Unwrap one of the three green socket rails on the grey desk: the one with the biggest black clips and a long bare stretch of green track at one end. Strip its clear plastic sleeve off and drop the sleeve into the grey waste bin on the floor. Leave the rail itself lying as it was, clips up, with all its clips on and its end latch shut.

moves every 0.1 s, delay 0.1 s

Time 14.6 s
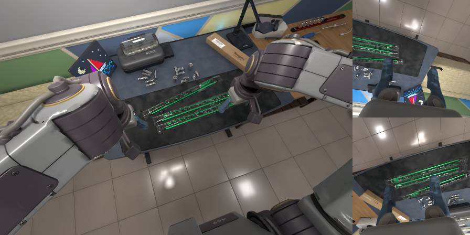C568 R550612305500600500405500470072e589544265 L471599280500600500405500469072e448535224

hold
B501497500
B504490500
B508481500
B512470500
B515461501
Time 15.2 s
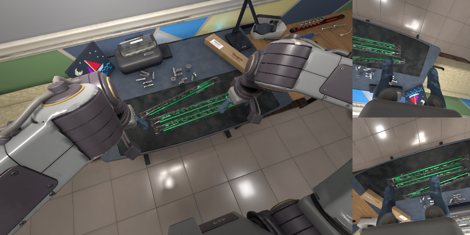C568 R550612305500600500405500470072e588544264 L471599280500600500405500470072e447535223

B518453501
B521446501
B523440500
B525436500
B526434501
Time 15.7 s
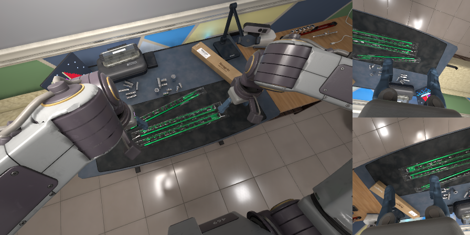C568 R550612305500600500405500470072e587544263 L471599280500600500405500470072e445535222

B526434501
B525435501
B525437501
B523441501
B521447500
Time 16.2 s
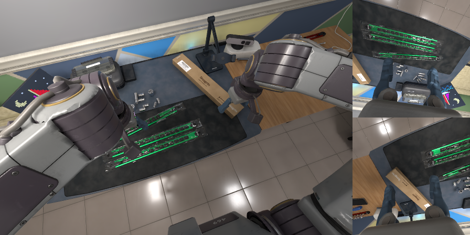C568 R550612305500600500405500470072e587544263 L471599280500600500405500470072e445535222

B518453500
B515461500
B512470501
B508480500
B504490500
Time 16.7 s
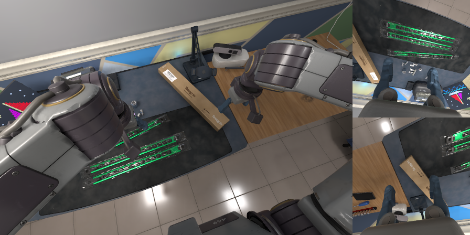C568 R550612305500600500405500470072e588544264 L471599280500600500405500470072e447535223

hold
hold
hold
hold
hold
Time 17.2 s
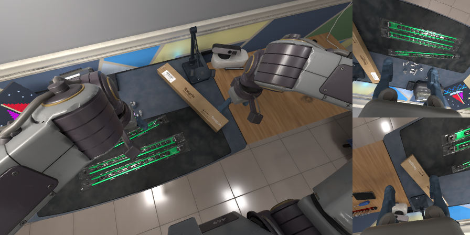C568 R550612305500600500405500470072e589544265 L471599280500600500405500470072e448535224

hold
R494504501500510500477 L494504498500499500460
R486509502500519500500 L486509497500498500460
R474517504500526500500 L474516494500497500460
R463524506500528500500 L464522492500497500460
R454530507500529500500 L455528489500497500460
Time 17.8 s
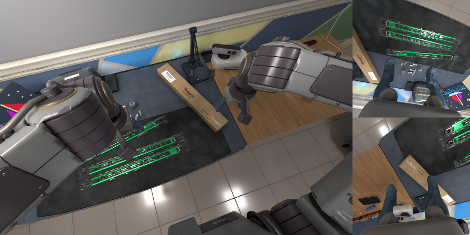C568 R546614306500600500401500486060e587545268 L467601279500600500405500468062e444535224

R447534508500529500500 L449532487500497500460
R443537508500529501500 L445534486500496500460
R442538508501528501500 L443535486500496500465
R442538508501528501500 L443535486
R442538509501529501500 L443535485500497501500
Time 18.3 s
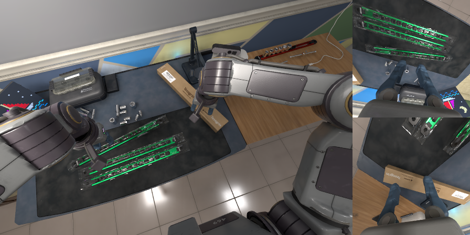C568 R524629309501600499404501529049e569552279 L445615274501600500407501463017e429539220

R441538509501529501500 L443535485500497501500
R442538509501529501500 L443535486500496501500
R446535508501528501500 L443536486e473522492
R453531507501528501500 L443535486500497501500
R463524505500529500500 L443535486500497501500
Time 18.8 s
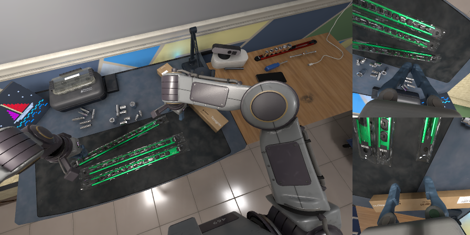C568 R500645313500600500425501566049e544567283 L421630268501600500409500459000e416547216

R473517504501527500500 L444535486500496501500
R484510503501519500500 L448532487500496501500
R493505502501510501500 L453528489501496501500
L464522492501497501500
L473516495501497501500
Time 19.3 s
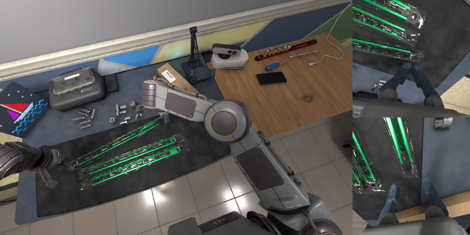C568 R489652314500600500451500587049e531577280 L398645262500600499411500454000e408556214

L485508498
L492503499
L498500500500500500500
hold
hold
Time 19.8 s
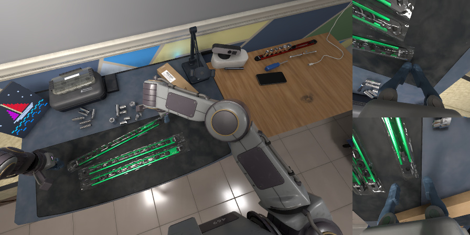C568 R489652315500600500452500588049e531577280 L391649260500600500412500452000e406559214

R501505500
R502512500 L500500500
R503520500
R503524500
R503522500
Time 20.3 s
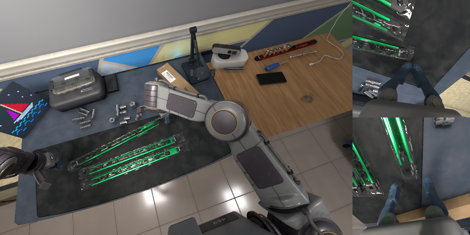C568 R489655315500600500452500588049e532579281 L391649261500600500412500452000e406559214

R502518500
R500514500
R500511501
R500507500
R500504500
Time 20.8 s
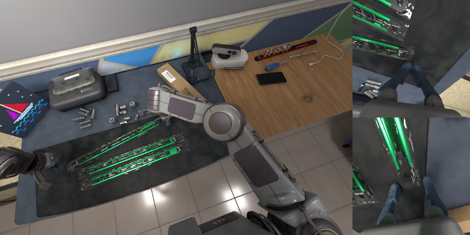C568 R490663315500600500452500588049e532583282 L391649261500600500412500452000e406559214

R500504500500500500460
R500504500500500500490
R500504500501500500490
R500504500501500500460
R501504499500500500490
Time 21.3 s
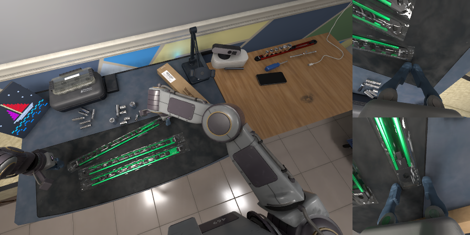C568 R490663315500600500452500588043e531584281 L391649261500600500412500452000e406559214

R500504500500500500490
R500504500500500500490
R501504498500499500490
R501504499500499500490
R500504499500500500490
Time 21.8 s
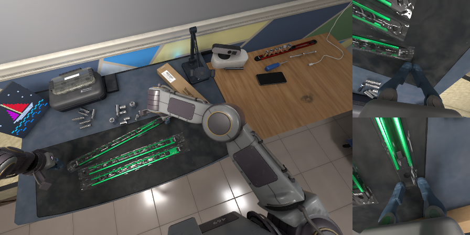C568 R490663315500600500452500588024e531583282 L391649261500600500412500452000e406559214

R500504499500500500491
R500504499500500500491
R500504499500500500491
R500503499500500500495
hold
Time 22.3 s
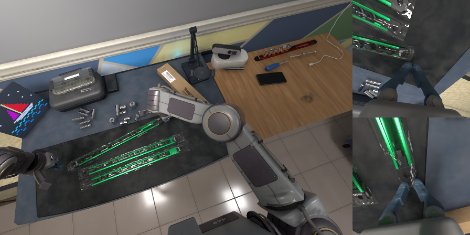C568 R490663315500600500452500588007e531584282 L391649261500600500412500452000e406559214

hold
hold
hold
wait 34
R501494500
R501485500501500500500
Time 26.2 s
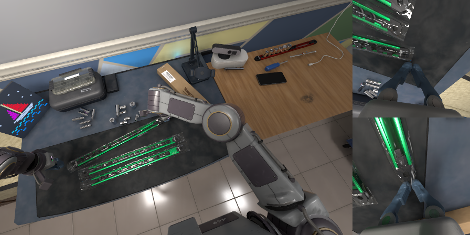C568 R490663315500600500452500588002e531584282 L391649261500600500412500452000e406559214

R502474502505500502495
R503468504510500505500
R507466506514500508500
R511467507516500510500
R514473508517500510500e547480510
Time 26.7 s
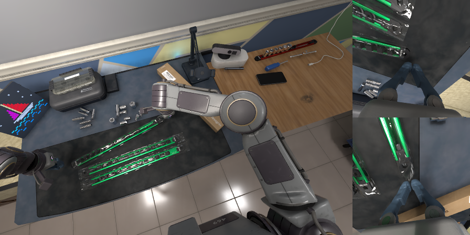C568 R492652316494599512452486587002e539575284 L391649261500600500412500452000e406559214

R515479507517500510500e543487508
R511488505512500507500
hold
hold
hold
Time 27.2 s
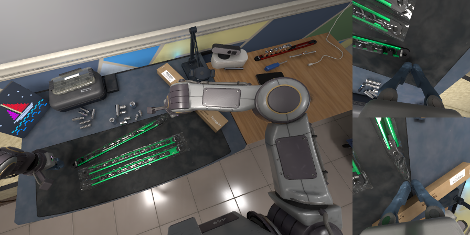C568 R496645318483594530455466582002e555569287 L391649260500600500412500452000e406559214

hold
hold
L504505502
L508510504
L514519506
L516523507
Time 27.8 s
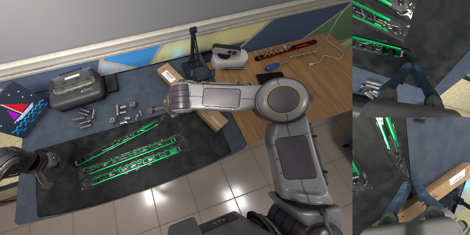C568 R496645318483594530455466582002e555569287 L392651261500600500412500452000e406560215

L512524505
L507521503
L503517501
R501500500501500500500 L501514500
R508500501505500503500
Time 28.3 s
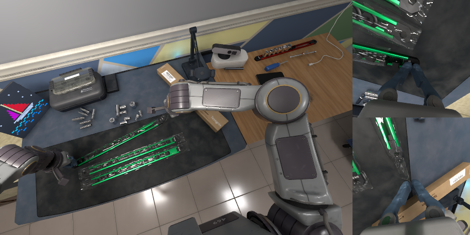C568 R496645318484594530455466582002e555569287 L396660263500600500412500452000e406565220

R516499502510500505500
R529499502513500507500
R538499502514499508500
R544499502514500509500
R547499502515500508500
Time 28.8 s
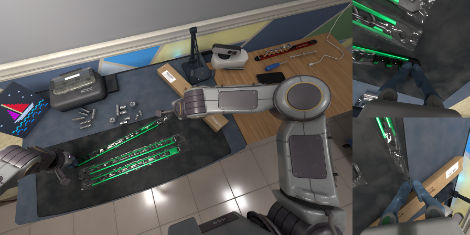C568 R504645319477588542458452577002e567569288 L396661263500600500412500452000e405565220

R548499502515500508500
R549499502514500507500
R555499505509500505500
R561499508e571522465
R565498511
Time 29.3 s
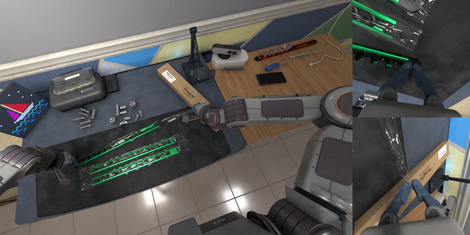C568 R525645320468574559464433565002e594573282 L396661263500600500412500452000e405565220

R567499512
R567499512
R567499512
R567499512
R568499512
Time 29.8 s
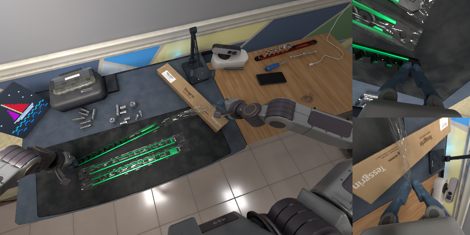C568 R553644325467573559464432564002e619584262 L396661263500600501412500452000e405565220

R568499512
R568499512
R567498512501501500500
R566495513
R562484515504505499500
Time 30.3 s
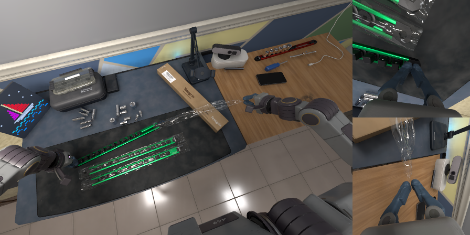C568 R582644330466573559465432564002e627596246 L396661263500600501412500452000e405565220

R555470518507509498500
R538454519510512498500 L501499499
R522443519512513497500 L501493499
R507435519512513497500 L501482499
R498433518512513498500 L500471499
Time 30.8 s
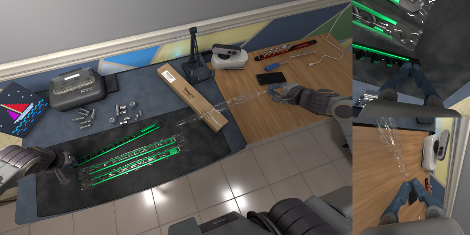C568 R603630337475567570471426560002e628598243 L396660263500600500412500452000e405565220

R495432518512513498500 L502462498e503481485
R494432517512513498500 L507458496500500500540e504479482
R494432517512513498500 L514458491499500500540
R494432516512513498500 L520460488499500500540
R494433516512513498500 L526465484499500500540
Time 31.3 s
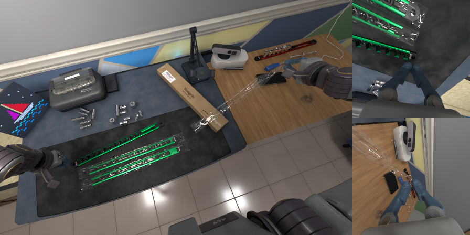C568 R602601345491554584479417552002e626590249 L398645262500600501412500452000e407557213

R494433516512513498500 L530470481500500500540
R495433516512513498500 L533474478500500500540
R495433515512513498500 L534476478499500500540
R495436514512513498500 L532478479499500499540
R495441513512513498500 L529481482499500499533
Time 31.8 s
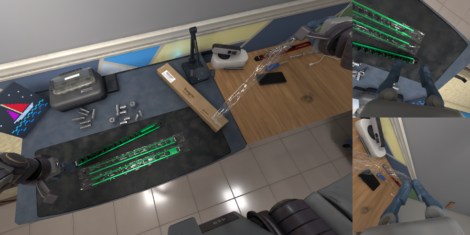C568 R600572352510539592485409540002e620575258 L411632254499600501412500452039e409549202

R496452511512512498500 L523485486
R498465508511512498500e485485510 L517489490
R499480504508509499500 L509494494
hold
hold
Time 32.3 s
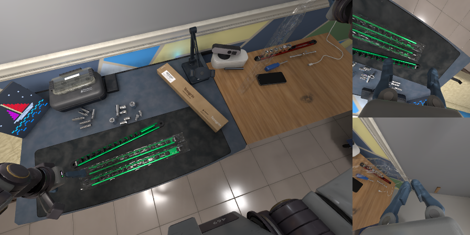C568 R598553356527524593489404527002e612564263 L420626248500600500412500452072e411546196

hold
hold
hold
hold
hold
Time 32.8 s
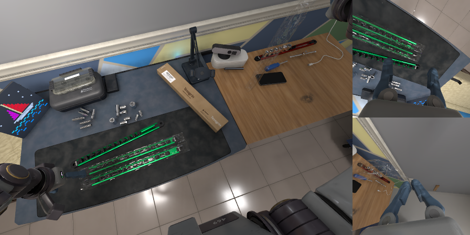C568 R598552356528522593489404526002e612564263 L420625248500600500412500452072e411546196

hold
hold
hold
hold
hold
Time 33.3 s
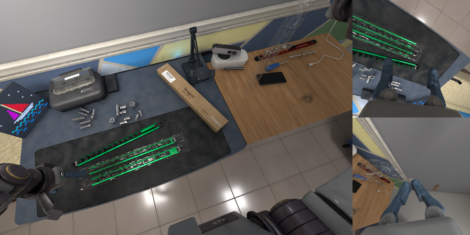C568 R598552356528522593489404526002e612564263 L420625248500600500412500452072e411546196

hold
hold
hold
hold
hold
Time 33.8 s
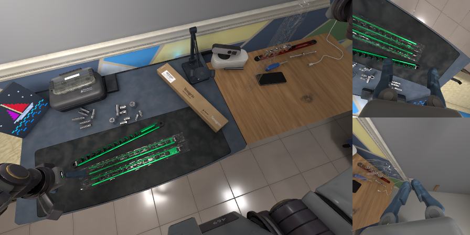C568 R598552356528522593489404526002e612564263 L420625248500600500412500452072e411546196

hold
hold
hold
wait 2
B500497500
B500492500
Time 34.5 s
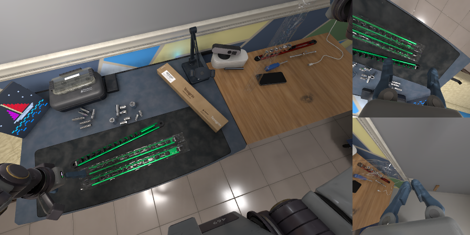C568 R598552356528522593489404526002e612564263 L420625248500600500412500452072e411546196

B501486500
L502500500 B501481500
B502476500
B502470500
B502465500
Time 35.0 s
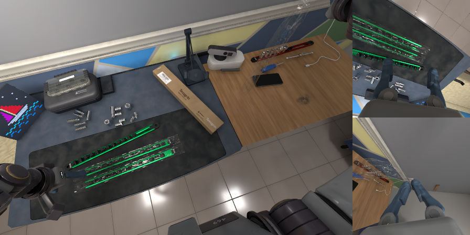C568 R598552356528522593489404526002e612564263 L420625248500600500412500452072e411546196

B503461500
B503456500
B503452500
B503448500
B504444500
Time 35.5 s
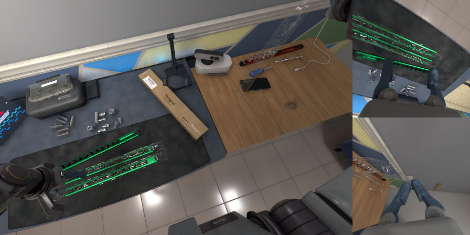C568 R598552356528522593489404526002e612564263 L420625248500600500412500452072e411546195

B504440500
B504436500
B504433500
B505431500
B505429500
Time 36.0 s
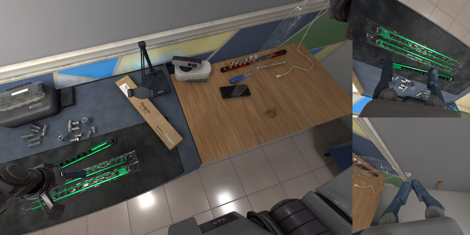C568 R598552356528522593489404526002e612564263 L420625247500600500412500452072e411546196

B505426500
B505424500
B505423500
B505423499
B505422499
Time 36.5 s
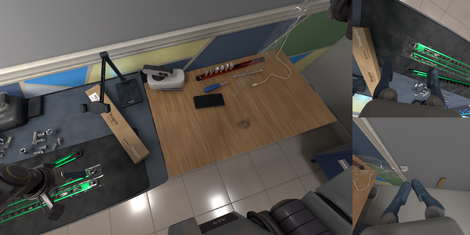C568 R598552356528522593489404526002e612564263 L421625248500600500412500452072e411546195

B505421500
B505421500
B505422500
B505423500
B505424500
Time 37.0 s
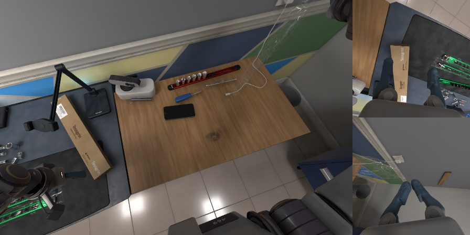C568 R598552356528522593489404526002e612564263 L421625248500600500412500452072e411546196

B505425500
B505427500
B505430500
B504433500
B504436500
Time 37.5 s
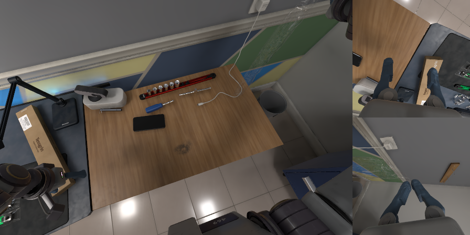C568 R598552356528522593489404526002e612564263 L421625248500600500412500452072e411546195

B504438500
B504442500
B503446500
B503450500
B503454500
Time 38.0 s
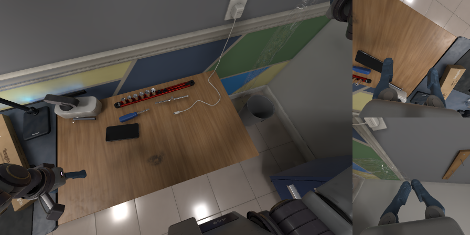C568 R598552356528522593489404526002e612564263 L421625248500600500412500452072e411546195

B503459500
B503464500
B502469500
B502473500
B501479500
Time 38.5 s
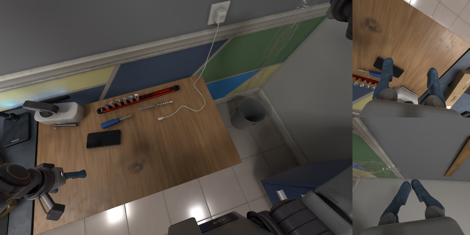C568 R598552356528522593489404526002e612564263 L421625248500600500412500452072e411546195

B501484500
B500490500
B500495500
hold
hold
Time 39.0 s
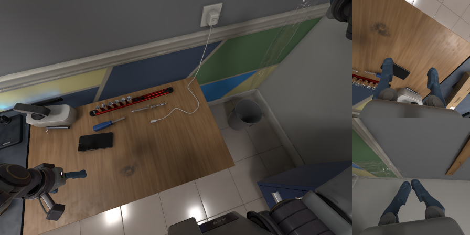C568 R598552356528522593489404526002e612564263 L421625248500600500412500452072e411546196

hold
hold
hold
hold
hold
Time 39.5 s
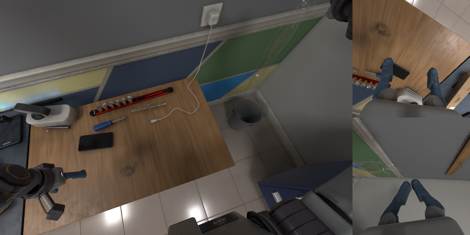C568 R598552356528522593489404526002e612564263 L421625248500600500412500452072e411546196

hold
hold
B501495500
B503486500
B506476501
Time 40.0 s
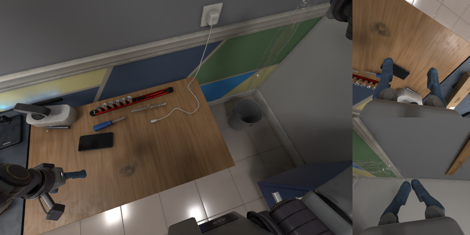C568 R598552356528522593490404526002e612564263 L420625247500600500412500452072e411546196

B508466501
B510456501
B511448501
B513442501
B514437502
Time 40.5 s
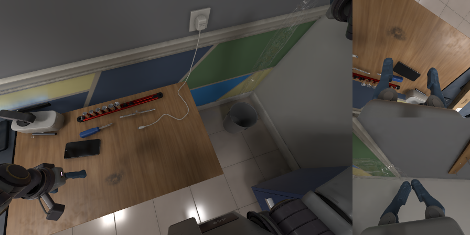C568 R598552356528522593489404526002e612564263 L420625247500600500412500452072e411546196

B515433502
B516430502
B516429501
B516430501
B515433502
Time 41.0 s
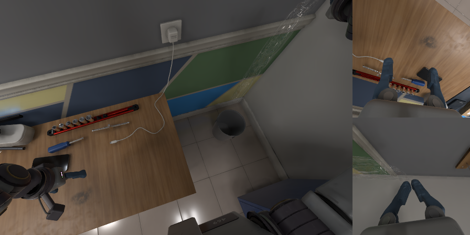C568 R598552356528522593489404526002e612564263 L421625248500600500412500452072e411546195

B514438502
B512443502
B511450501
B510458501
B505467500
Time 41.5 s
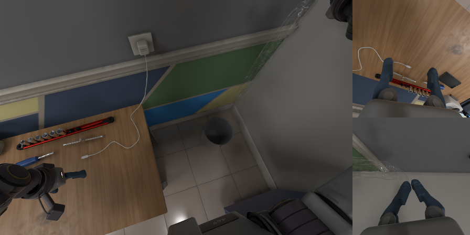C568 R598552356528522593489404526002e612564263 L421625248500600500412500452072e411546195

B501476500
B499487500
hold
hold
hold
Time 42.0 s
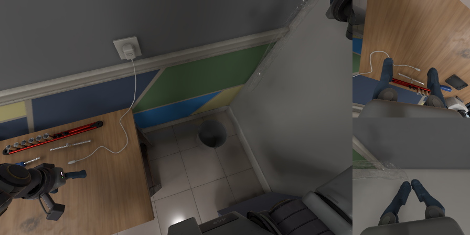C568 R598552356528522593489404526002e612564263 L421626248500600500412500452072e411546196

hold
hold
hold
hold
hold
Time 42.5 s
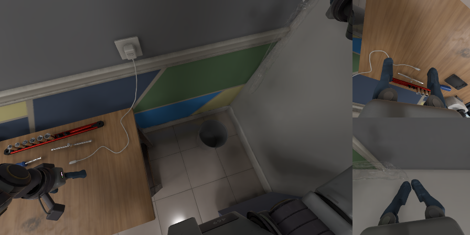C568 R598552356528522593489404526002e612564263 L421625248500600500412500452072e411546196

hold
hold
hold
hold
hold
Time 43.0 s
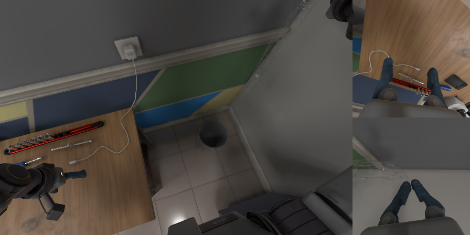C568 R598552356528522593489404526002e612564263 L421625248500600500412500452072e411546196

hold
hold
hold
hold
hold
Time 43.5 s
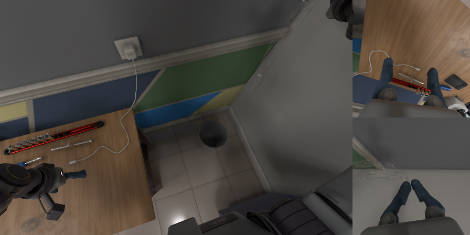C568 R598552356528522593489404526002e612564263 L421625248500600500412500452072e411546196

R495503502499499500500
R485508507498497501500
R471517514496495502500e488491507
R457527520494492503500e482486510
R445540523491490503500e476484513
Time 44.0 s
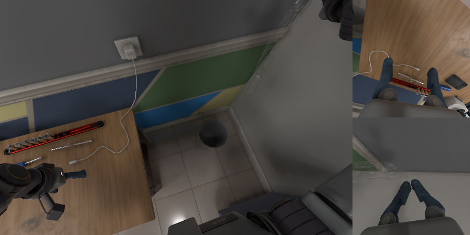C568 R594555358525525594490405528002e610563265 L421625248500600500412500452072e411546196

R436554524488487503500e472484515
R432570521486486503500e469485516
R434585515484485503500e467487516
R441597506482486503500e466489515
R454605496480487503500e465491514
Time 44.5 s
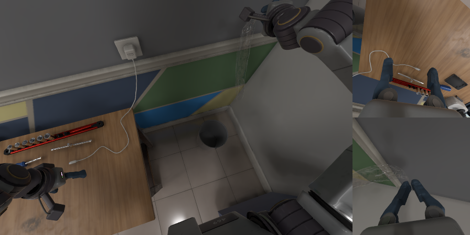C568 R568578368508541591487410541002e598556271 L421625248500600500412500452072e411546196

R469608486478490503500e464492513
R488607475477494502500e463493512
R506602466477498502500e462494510
R522591460477503502500e462495508
R536575456478507502500e463496506
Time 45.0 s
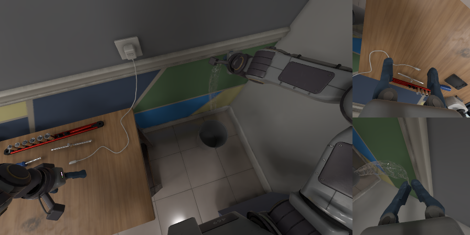C568 R555624362495566575484426565002e582553277 L421625248500600500412500452072e411546196

R544557455480510502500e466497504
R548540457482512502500e470498502
R548525461484513503500e474498501
R544513466486513503500e479498500
R537504472489513503500e483499499
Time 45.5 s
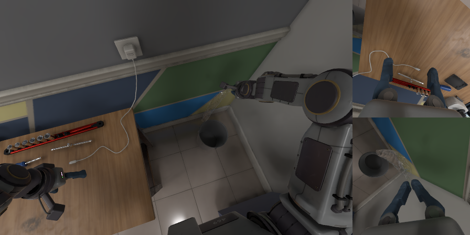C568 R573648343501585553497447585002e568552279 L421625247500600500412500452072e411546196

R529500478491511502500e487499499
R521497484494508501500e491499499
R513497490496505501500e494499499
hold
hold
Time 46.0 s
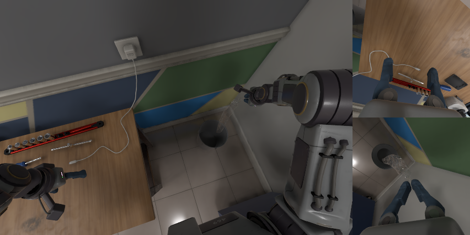C568 R585649334505591542512458590002e562551278 L421626248500600500412500452072e411546196

R501500500
hold
hold
hold
hold
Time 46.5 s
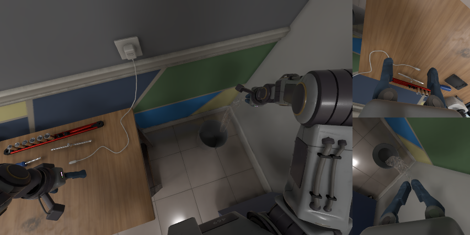C568 R586648334505591541512459590002e562551278 L421625248500600500412500452072e411546196

hold
hold
hold
hold
hold
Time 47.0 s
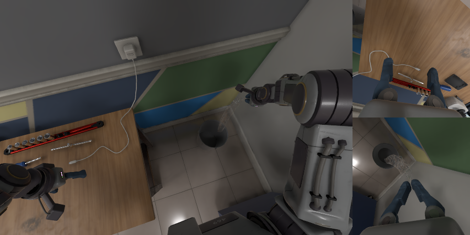C568 R586648334505591541512459590002e562551278 L421625248500600500412500452072e411546196

hold
hold
hold
hold
hold
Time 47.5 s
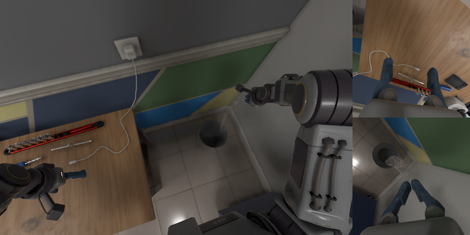C568 R586648334505591541512459590002e562551278 L421625248500600500412500452072e411546196

hold
hold
hold
hold
hold
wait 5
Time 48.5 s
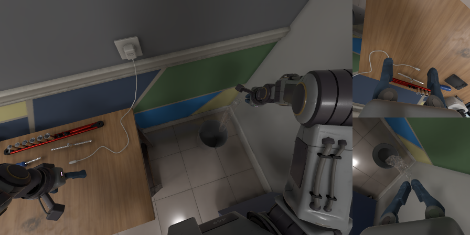C568 R586648334505591541512459590002e562551278 L421625248500600500412500452072e411546196

R500508500501500500500
R500518500503500499500
R500534500505500499500
R500546500506500499500
R500557499506500499500
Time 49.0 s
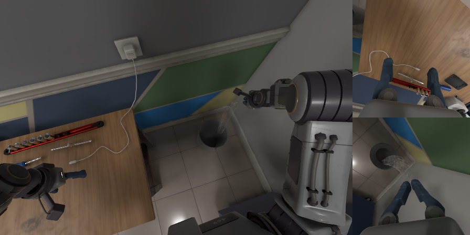C568 R586656334506589544512455589002e563555281 L421625248500600500412500452072e411546196

R500563499506500499500
R500566498505500499500e503559521
R501567498506500499500e503563517
R501567498506500500500e503563511
R500567498506500500500e504566506 Le500500500
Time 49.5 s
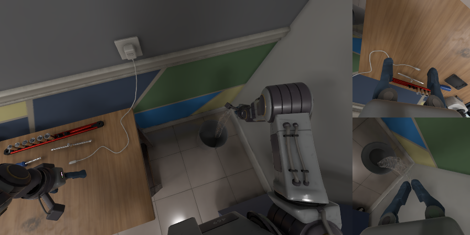C568 R586683334507586551511448585002e564576290 L421625248500600500412500452072e411546196

R500567499506500500500
R500567499506500499500
R500564499506500499500
R501558498506501499500
R501546498506501499500
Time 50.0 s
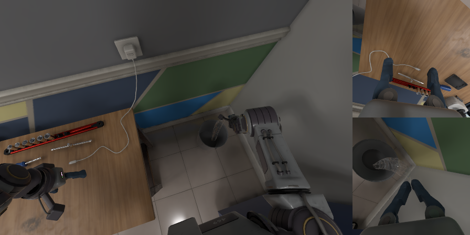C568 R586711334508581558510441580002e567606289 L421625248500600500412500452072e411546196

R501533498505500499500
R500519499504500500500
hold
hold
hold
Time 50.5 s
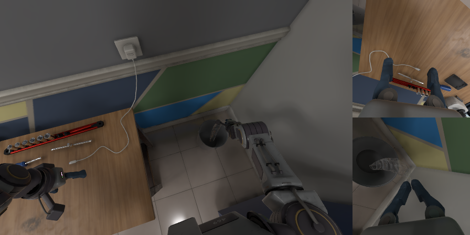C568 R586723333509577563511437577002e569622283 L421625248500600500412500452072e411546196

hold
hold
hold
R500500500500500500524
hold
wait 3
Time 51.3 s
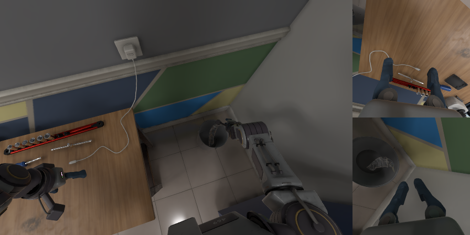C568 R586723333509577563511436577017e569622283 L421625248500600500412500452072e411546196

hold
R500499500500500500540
R499493497500500500540
R498486493500500500540
R497474486500500500540e490467514
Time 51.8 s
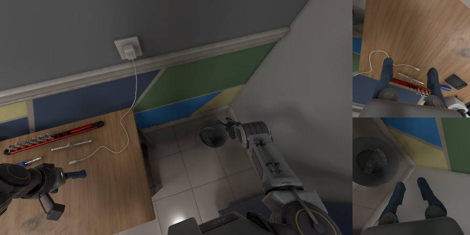C568 R586722333509577563511437577028e568621284 L421625248500600500412500452072e411546196

R496464481500500500536
R495457477
R496457477
R496464480
R497473485
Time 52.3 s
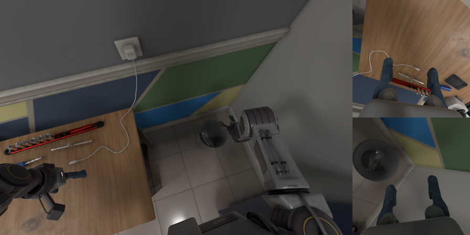C568 R584707325509577563511436576071e565604290 L421626248500600500412500452072e411546196

R498485492
hold
hold
hold
hold
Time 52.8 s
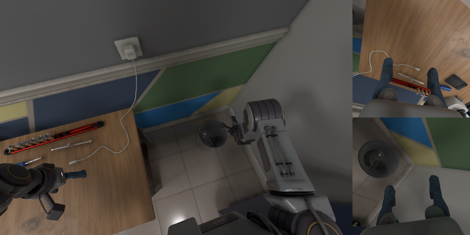C568 R584700321509577563511436577072e564597291 L421626248500600500412500452072e411546196

hold
hold
hold
hold
R500499500
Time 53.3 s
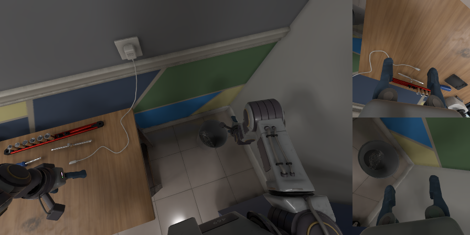C568 R584700321509577563511436577072e564597291 L421626248500600500412500452072e411546196

hold
hold
hold
hold
hold
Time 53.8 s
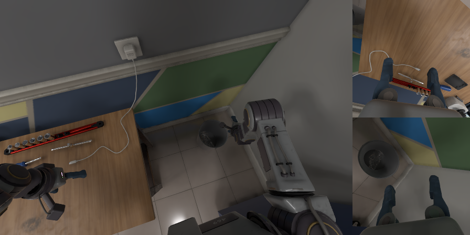C568 R584700321509577563511436577072e564597291 L421626248500600500412500452072e411546196

hold
hold
hold
hold
hold
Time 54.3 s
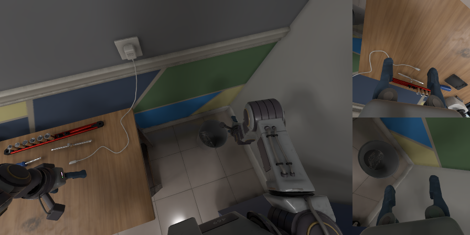C568 R584700321509577563511436576072e564597291 L421626248500600500412500452072e411546196

hold
hold
hold
hold
hold
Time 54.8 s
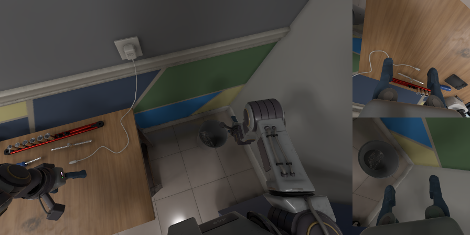C568 R584700321509577563511436577072e564597291 L421626248500600500412500452072e411546196

done
